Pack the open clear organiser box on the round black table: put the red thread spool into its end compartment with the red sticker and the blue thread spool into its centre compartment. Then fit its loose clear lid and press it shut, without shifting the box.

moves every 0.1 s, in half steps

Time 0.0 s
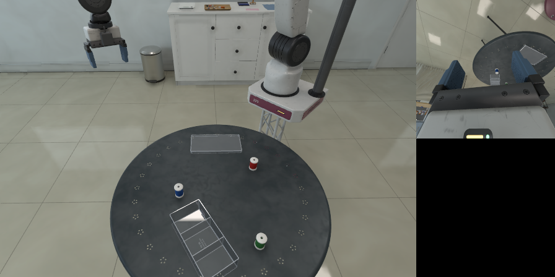C542 R414584435499600491581506559094e535461507

R500500500500500500464
R511504497500494502500
R527512490500486502500
R557526479499474506500
R588540468498458508500
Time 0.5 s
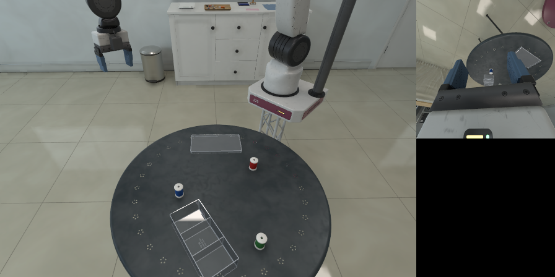C542 R422588432497599490572509569071e538460506

R606548462498448510500
R611550459498446510500
R613552459497444512500
R613550457497444512500
R615550458499444512500
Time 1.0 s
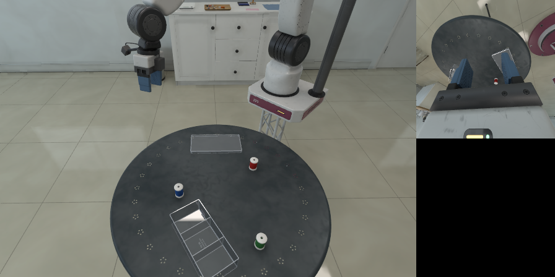C542 R451601421493599486528516595058e551457506

R613550457499442512500
R613550459499442512500
R613550459497442512500
R615552458497440512500
R613550457499440512500
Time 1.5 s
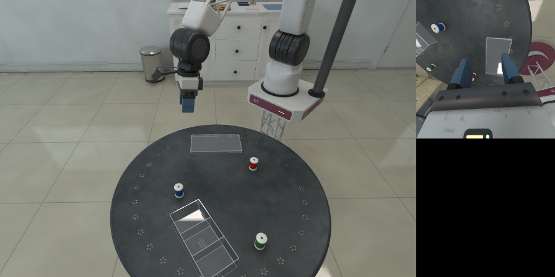C542 R481615410490597480473517595058e562457503

R615550458499442512500
R613550457499440514500
R615552460499440514500
R613550457497440514500
R615552458497440514500
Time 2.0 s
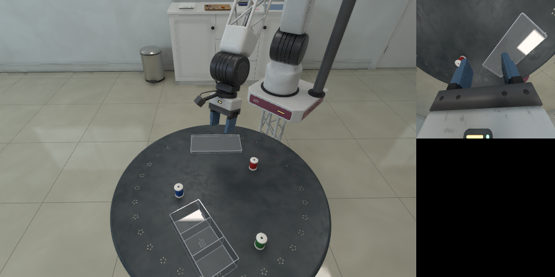C542 R511628399490596473426511566058e569460498

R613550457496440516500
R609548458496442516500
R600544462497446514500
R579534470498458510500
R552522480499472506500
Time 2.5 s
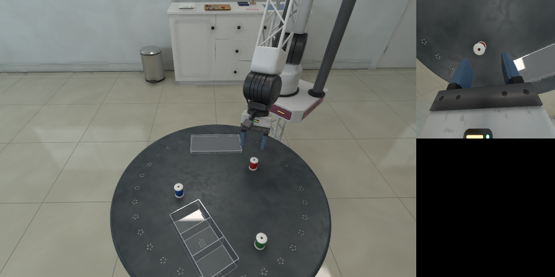C542 R537639390492594467403501526058e576465491

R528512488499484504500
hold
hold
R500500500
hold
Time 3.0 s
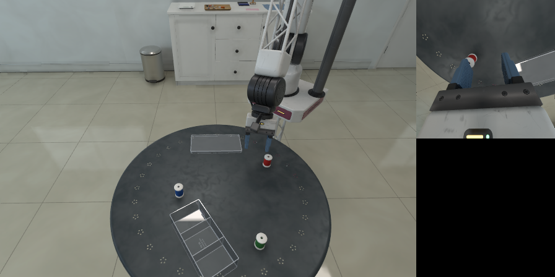C542 R539640389492594466402500522058e577466490

R504500499
R516502502500498500500
R530506505500496500500
R536508505500494500500
R534506504500494500500
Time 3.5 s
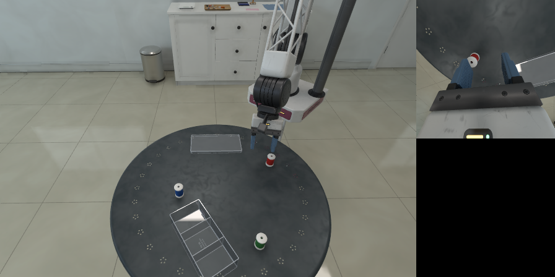C542 R545641390493594466402500519058e579466490

R522504503
hold
R500500500
hold
hold
R517500506500498500500
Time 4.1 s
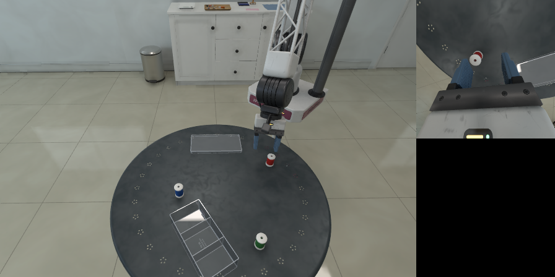C542 R547642390494594466402500518058e580466491

R544500513500494500500
R546500513500492500500
hold
hold
R500500500
hold
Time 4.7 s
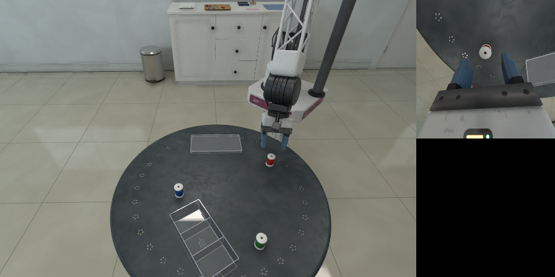C542 R554642393495594466401500514058e583465493

R500502500
R499512496
R498524491
R497542485
R498552481500500500465
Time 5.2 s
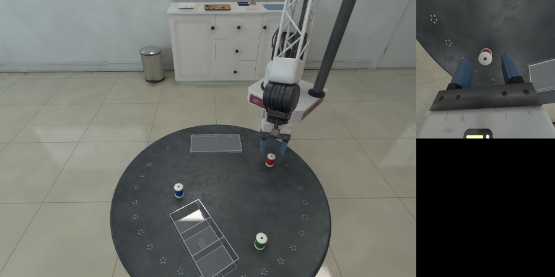C542 R553648390495594466401500514058e582468489

R498544483
R498530489
R499514496
hold
hold
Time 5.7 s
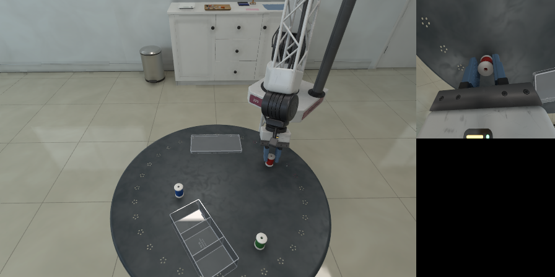C542 R553654388495594466401500514027e580473483

R500500500500500500492
hold
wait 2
R500472500
R495448495500498500500
R470444472502492500500
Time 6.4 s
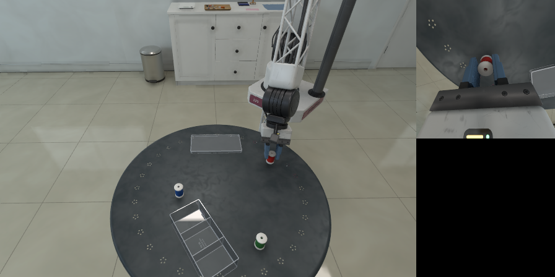C542 R553648388495594466401500513026e581470486

R444460451504486499500
R419474433504480499500e462514470
R410484423502476500500
R405490417502474500500
R405488417502474500500
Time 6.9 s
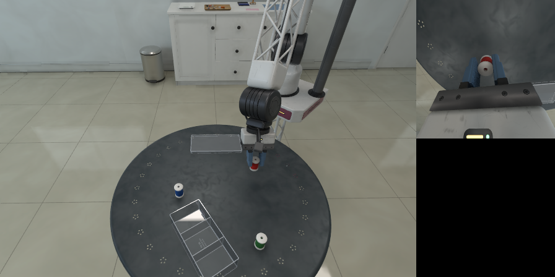C542 R533641371502595469400500495026e571474479

R405488417502474500500
R405490417500472500500
R405492417498472500500
R407490418498472500500
R405488417498472500500
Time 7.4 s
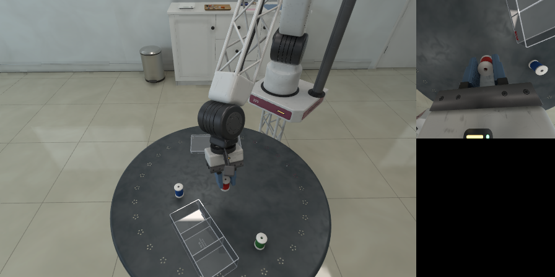C542 R508639349510595471405501470026e557484464

R407488418496470499500
R413490425496472499500
R424490432496476499500
R442494451496482501500
R464498469498490501500
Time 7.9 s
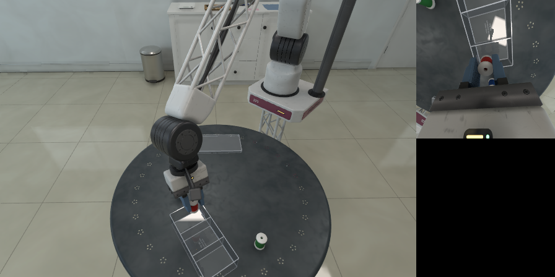C542 R487636330518594471414500448026e543496452

R485496484498496500500
hold
R500500500
hold
hold
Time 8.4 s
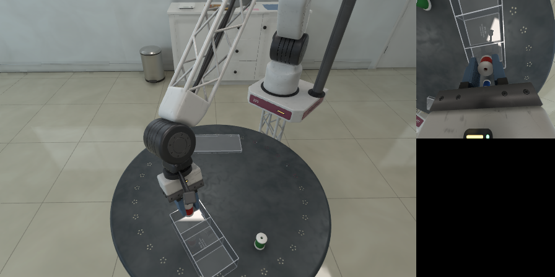C542 R485636328519594471415500447026e542497451

R500510500
R500524500
R502546500
R502560500
R502564500
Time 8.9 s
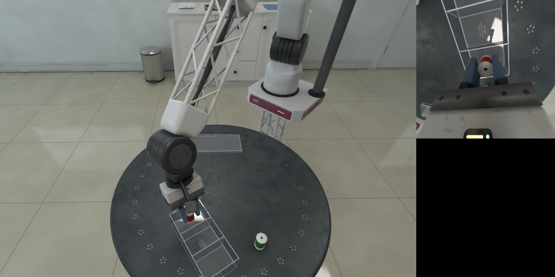C542 R485646328519594471415500447026e540501448

R500552498
R502536500
R502522500500500500511
R500508500
hold
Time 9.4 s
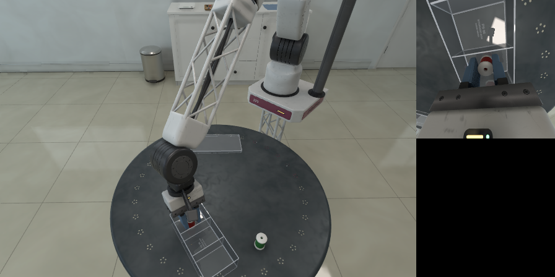C542 R485653328519594471415500447026e539505445

hold
R500500500
hold
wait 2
R500480500
R500456502
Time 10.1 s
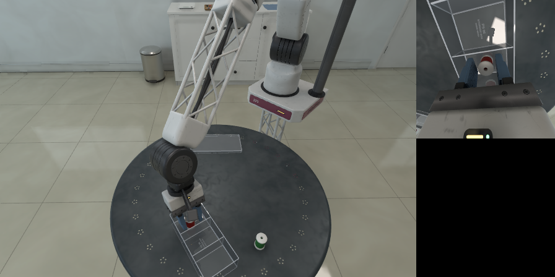C542 R485652328519594471415500447037e539505445

R496432507500506502500
R493428519502514500520
R486446542502534500500
R480482567504552501500
R471504584502566500500
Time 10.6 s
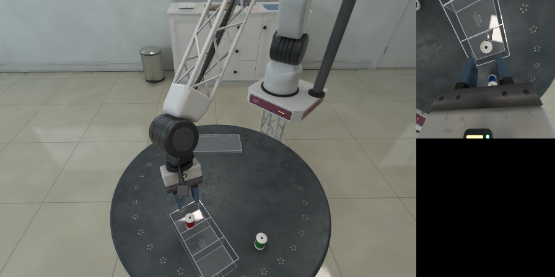C542 R483638337511594469405500468041e543493455

R471512588500570500500
R473516586498568501500
R475514576498560501500
R480508557498546500500
R487506536498528500500
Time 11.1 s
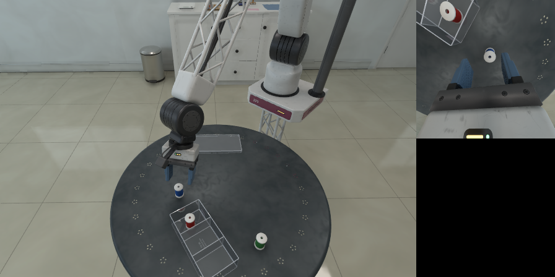C542 R476641357492594466403500523057e545486466

R496502517498514501500
hold
R500500500
hold
hold
R499512496
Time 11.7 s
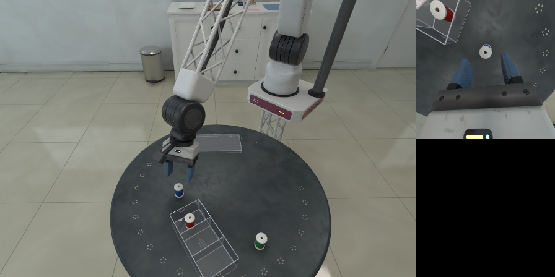C542 R475642359490593466404500529057e545485467

R498524491
R496542485
R495548480500500500466
R496546485
R497530489
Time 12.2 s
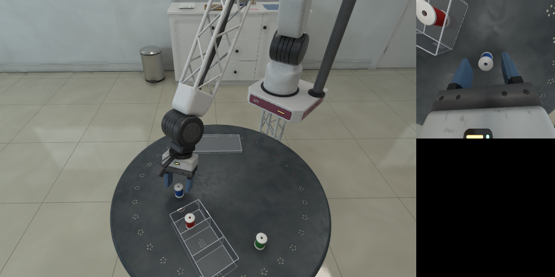C542 R474651356490594466404500529051e541492461

R498516493
hold
hold
R500502500500500500492
hold
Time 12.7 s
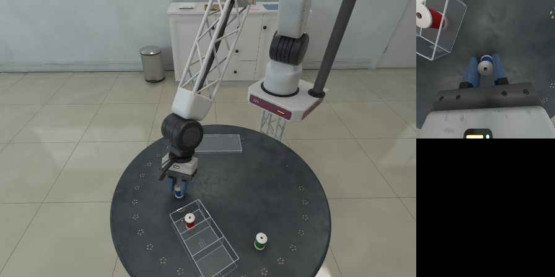C542 R474653355490593466404500529026e541493460

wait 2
R500482500
R500462498
R501432494500496500500
R508420485502490499500
R520430462502476499500
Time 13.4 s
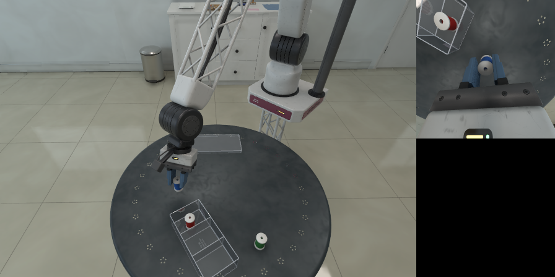C542 R474641353491594466403500526026e544487464

R531460440504462499500
R540484419502452500500
R544494410502446500500
R548500405500442498500
R547500407499442498500
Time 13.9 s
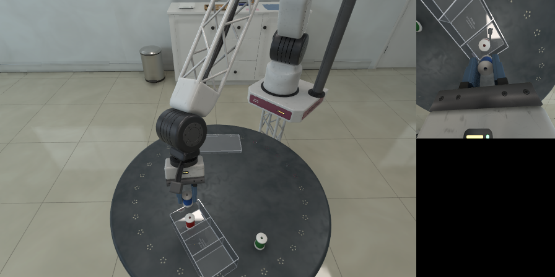C542 R485636333506594468402500483026e545492454

R546500412496446499500
R539498423496452499500
R528498443496466499500
R517500465498480500500
R506498483498490500500
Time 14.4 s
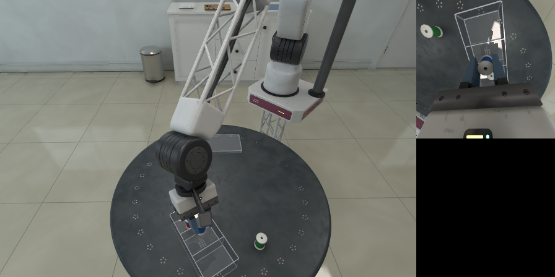C542 R494635316518594470415500448026e546499444

hold
R500500500
hold
hold
R500510500
R500524500
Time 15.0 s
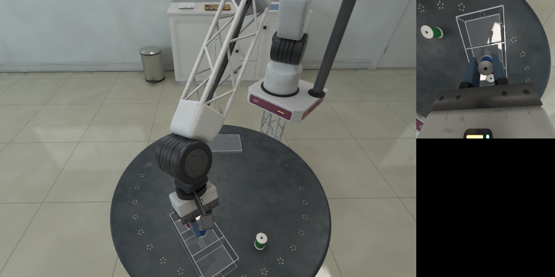C542 R494637315519593470415500447026e545500443

R500546500
R500558500
R500562500
R500554500
R501538502
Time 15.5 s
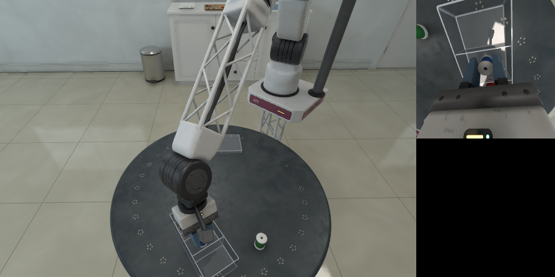C542 R494651315519594470415500447026e543507439

R500520500500500500511
R500508500
hold
hold
hold
hold
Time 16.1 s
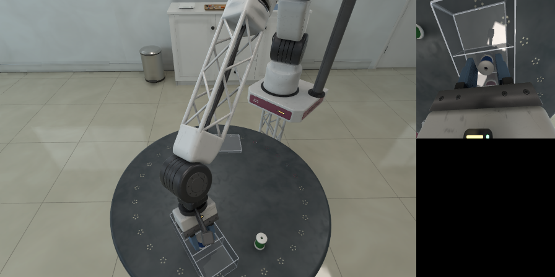C542 R494653315519593470415500447037e543508438

R500482500
R500462500
R501436506500504500500
R503426521503508497500
R505442555506518493500
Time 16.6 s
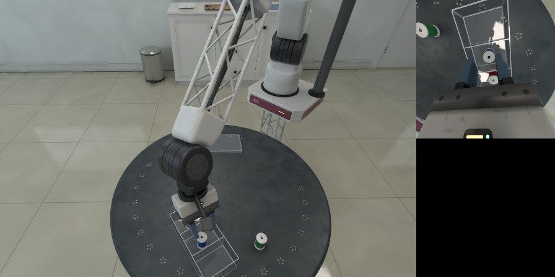C542 R494639318519594470413502450037e545502443

R509474589509528490463
R513498614512538486500
R517508626514542485500
R518514630516544483500
R517514632516544483500
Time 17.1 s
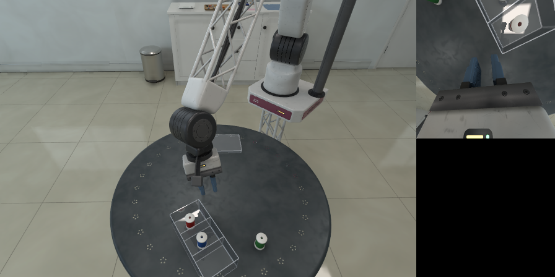C542 R498639349521594473403517485016e548489459

R517514632514544485500
R516514629514544485500
R516514629516546485500
R517516632516546485500
R517514632516548485500
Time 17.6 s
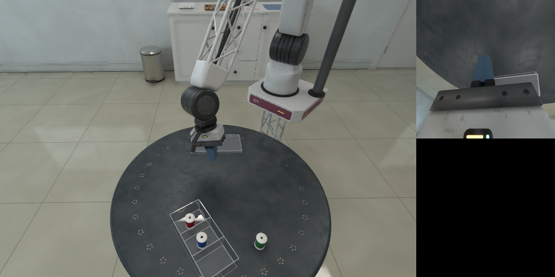C542 R503643383523594476409529528000e552479477

R516514629516548485500
R514512621515544487500
R513510606513538489500
R510508577510528492500
R505506548507518496500
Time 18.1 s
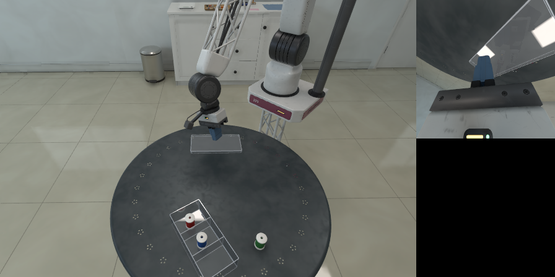C542 R506646410524595478427532560000e554473490

R503504521503508497500
hold
R500500500500500500500
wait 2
R500510500
R500522500
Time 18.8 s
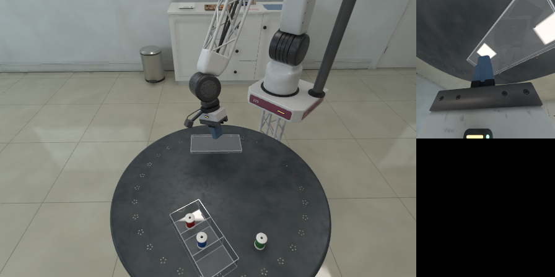C542 R506647411525595478428533562000e554472491

R500542500
R500554500
R500548500
R500530500
R509514498500504500500
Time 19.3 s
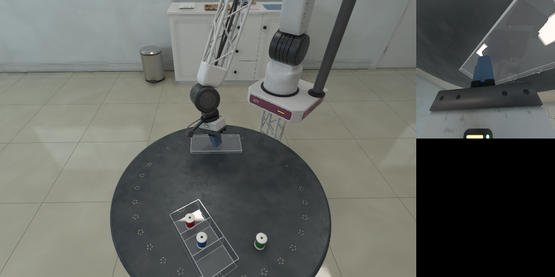C542 R506657411525595479428533562000e549478486

R519506496500510500500
R539506493500518500500
R558506489500526500500
R578506486500534500500
R587506482500540500500
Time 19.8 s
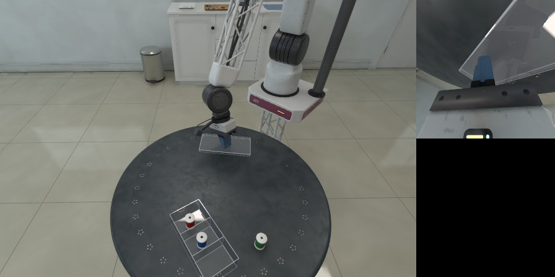C542 R517657409520595474440532574000e556476486

R593506483500542498500
R593506483500542498500
R591506483500542498500
R591506483500542500500
R593506483500542500500
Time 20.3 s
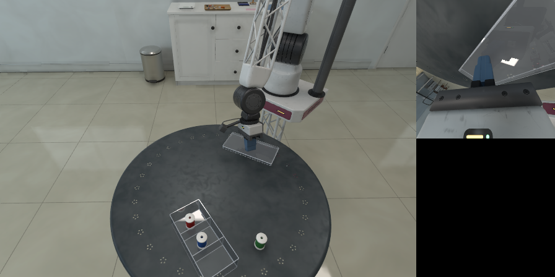C542 R540657405509595469472532590000e569472486

R593506483500540498500
R593506483499540498500
R591506483498542500500
R584506485500540500500
R575506487500534498500
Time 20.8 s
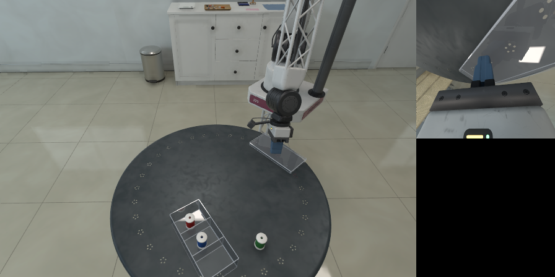C542 R563657400497595468506533594000e582468480

R556506491500524498500
R536506494500516500500
R517506496
hold
R502506499
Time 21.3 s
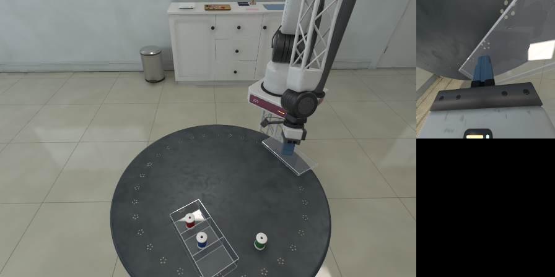C542 R571657399493595468518533593000e586466476

hold
hold
R507486504496512507524
R515470508492522517500
R519468513485532527500
R524478520479540536500e553502529
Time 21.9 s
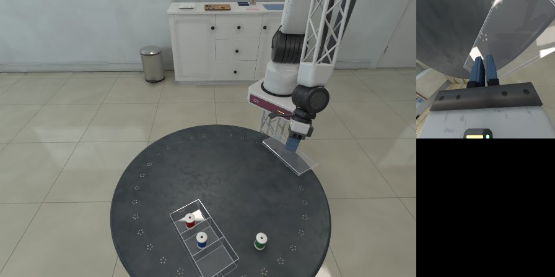C542 R574652401474590464528543586015e591464480

R528484521472544539500
R528486519466542537500
R528488519460538536500
R530492522456534537500
R530496522452530536500
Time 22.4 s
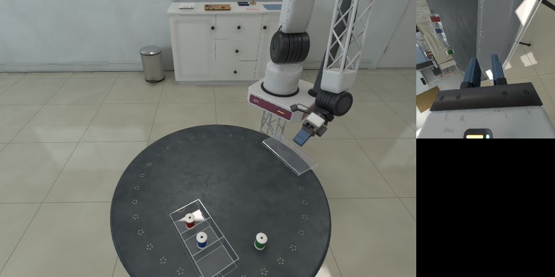C542 R582649407434560455534578553024e606471482

R530498522451526533500
R530500520447522530500
R529504517448518529500
R514524510462510522500
R498546500481504512500
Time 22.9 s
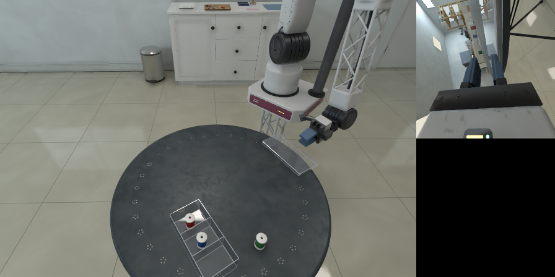C542 R588652411417523450519597513024e619487471

R485540492493502504500
R480518489
R482504489
R487500493
hold
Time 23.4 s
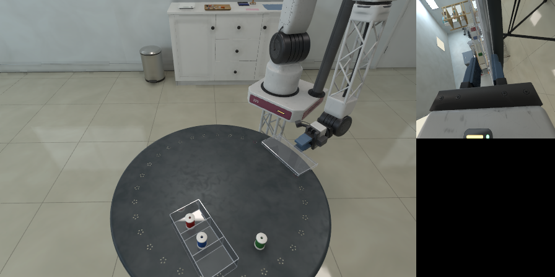C542 R584656409416521450518598511024e618493465

R499500498
hold
hold
R500506500
R500512500
R500514500
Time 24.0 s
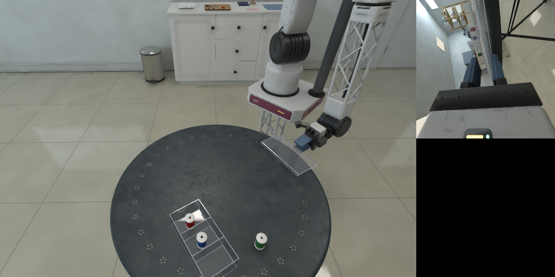C542 R584657408416521450518598511024e618494464

R498512500
R498508500
hold
hold
R500500500500500500476
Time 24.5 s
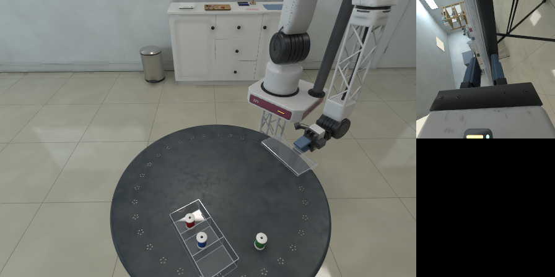C542 R583659408416521450518598511024e618495463

hold
hold
hold
hold
hold
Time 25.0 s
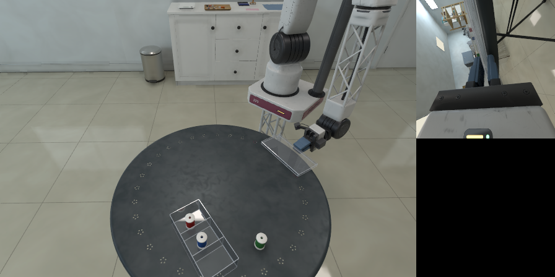C542 R583659408416521450518598511011e618495462

hold
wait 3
R497482497
R491462494
R478442482
R463436466
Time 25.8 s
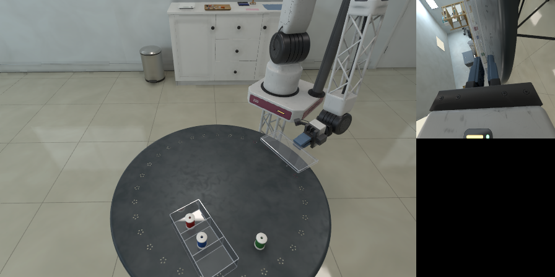C542 R580650406416521450518598511011e615490467

R441452445500500498500
R428474425501500496500
R419488417501500496500
R418490412501498496500
R418492412501498494500
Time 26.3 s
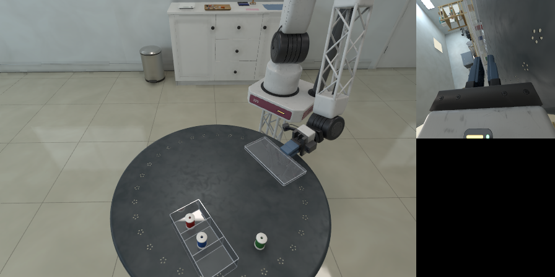C542 R561644385417525450521597512011e602486467

R418492414
R418490414501500496500
R418490412501500496500
R419490410501498494500
R418494412501498494500
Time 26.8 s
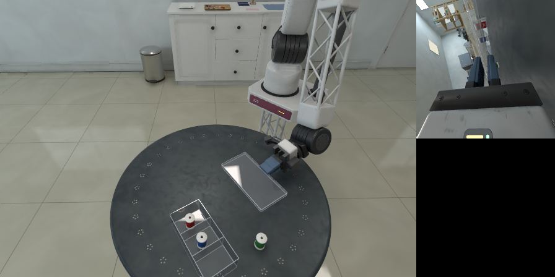C542 R539642362419529450526596514011e589488459

R418492412
R418492414501500496500
R418490412501500494500
R418490412501498494500
R418492412501498496500
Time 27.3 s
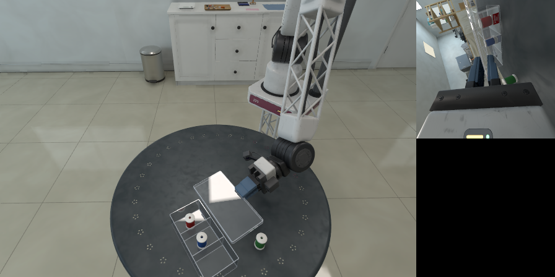C542 R517639340420533450530594515011e578492451

R422492415501500496500
R432494426501500496500
R441494436501500496500
R459498455
R476498472
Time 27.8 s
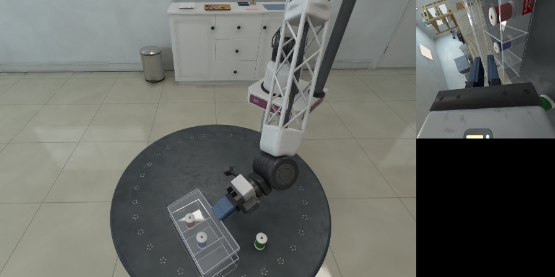C542 R502638323421536450532593516011e569498442

R489500487
hold
hold
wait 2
R502504500
R502510500
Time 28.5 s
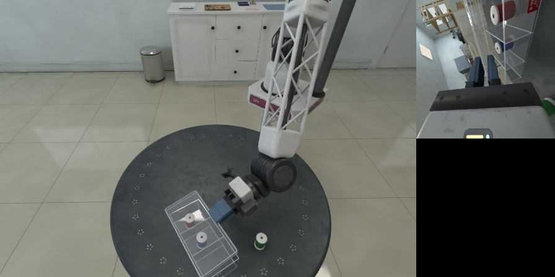C542 R501638322421536450532593516011e569498442

R500520500
R500526500500498500500
R504520501
R508508502
R510502502498500501500
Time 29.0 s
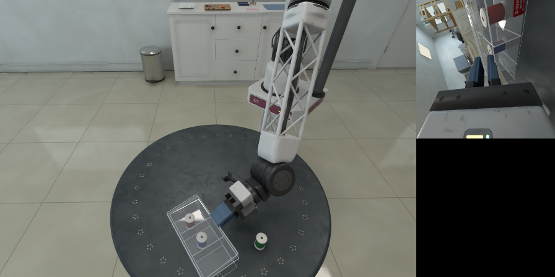C542 R502643323422536449532593516011e568501440

R508504502497500505500
R506506499496500507500
R505510497496500507500
R503510497496500507500
R503508497496500509500
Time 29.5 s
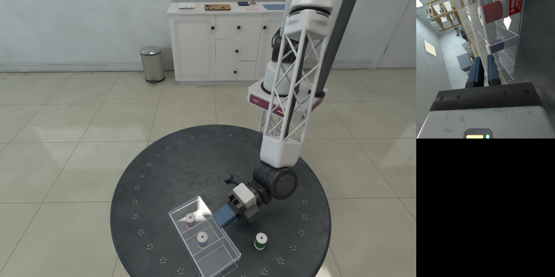C542 R504644322420529448526596512011e569504438

R502508499498500508500
R502510499502500507500
R502508499
R502506499501500502510
hold
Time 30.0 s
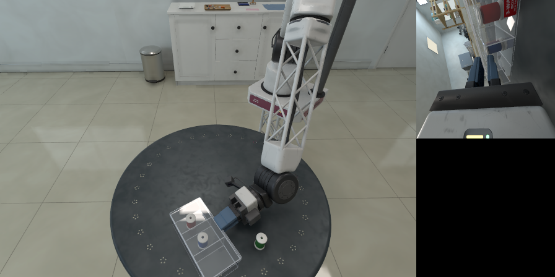C542 R504646322418525448522597513011e569507436

R500500500
hold
hold
hold
hold
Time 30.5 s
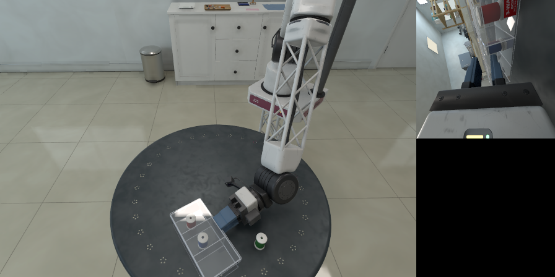C542 R504646322418525448522597513021e569507436

hold
R511490507
R520478511502498499479
R507462504510498486500
R485456492519502472500
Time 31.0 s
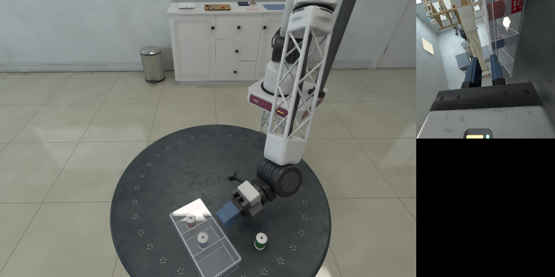C542 R505641323420533449528595518021e571502439

R473466485526504461500
R471486485527502455500
R471496485525502457500
R477502486521502464500
R481508487520500470500
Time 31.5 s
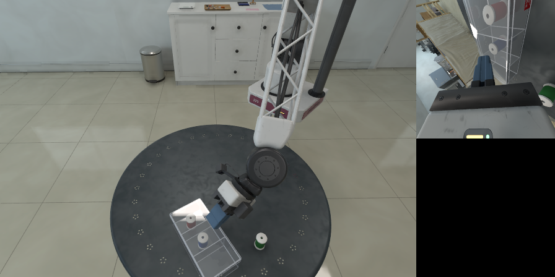C542 R499638319437568462558573535000e565491440

R480506489519500472500
R484506490517502471500
R484506490517502471500
R483506492517502471500
R483506492515500473500
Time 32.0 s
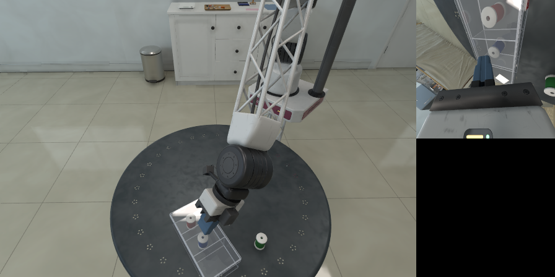C542 R494640316457587475574550545000e558488435

R486512490514500475500
R488524491511500478500
R493532494508500483500
R499526498
R500516500502500499500
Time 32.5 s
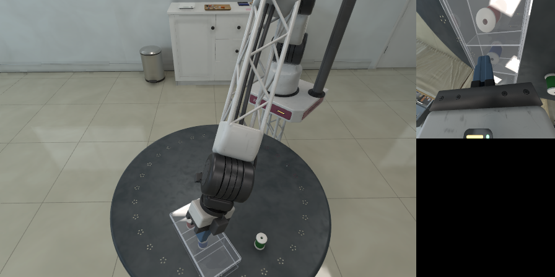C542 R492645315469593481580536548000e552493431

hold
hold
R498506500
R498510500
R498516500
R498520500
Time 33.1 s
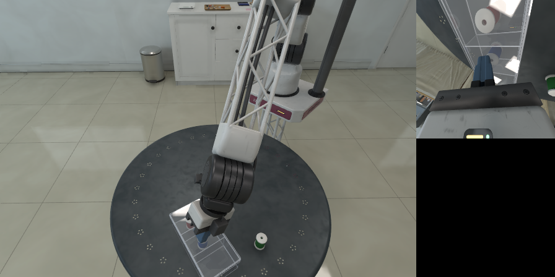C542 R492646315469593482580536548000e552493430

R498524500
R498524500
R498524500
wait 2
R498510501
R500492502500500500540
R500460502500500500540
R501426504500500500540
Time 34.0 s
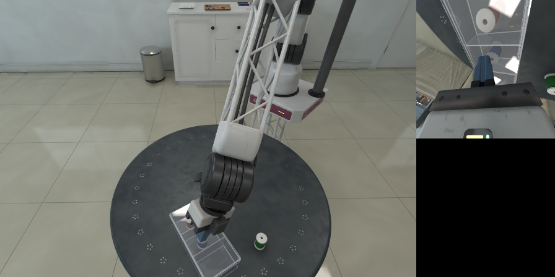C542 R492643315470594482580535548000e552492431

R508406516500500500540
R517410533500500500540
R519416540500500500540
R519430540500500500540
R513450530500500500540
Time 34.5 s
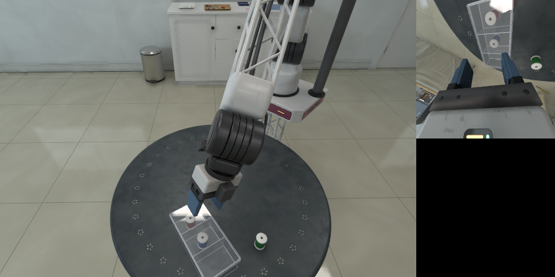C542 R496621323469593481580536548065e558478446

R508468518500500500529
R504486509
hold
hold
hold
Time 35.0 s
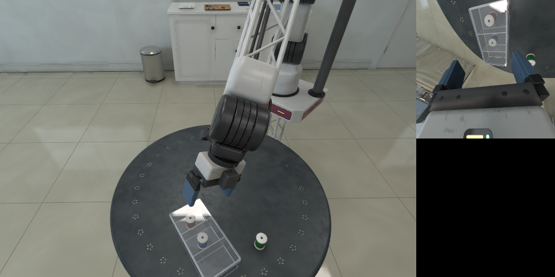C542 R497617325469593481580536548094e560475449

hold
hold
hold
hold
hold
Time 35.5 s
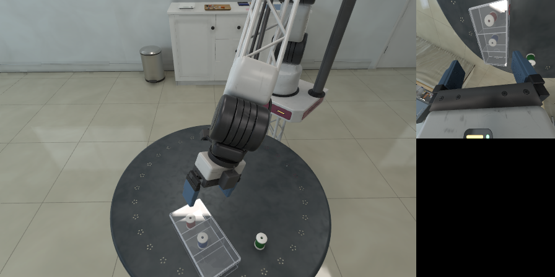C542 R497617325469593481580536548094e560475449

done
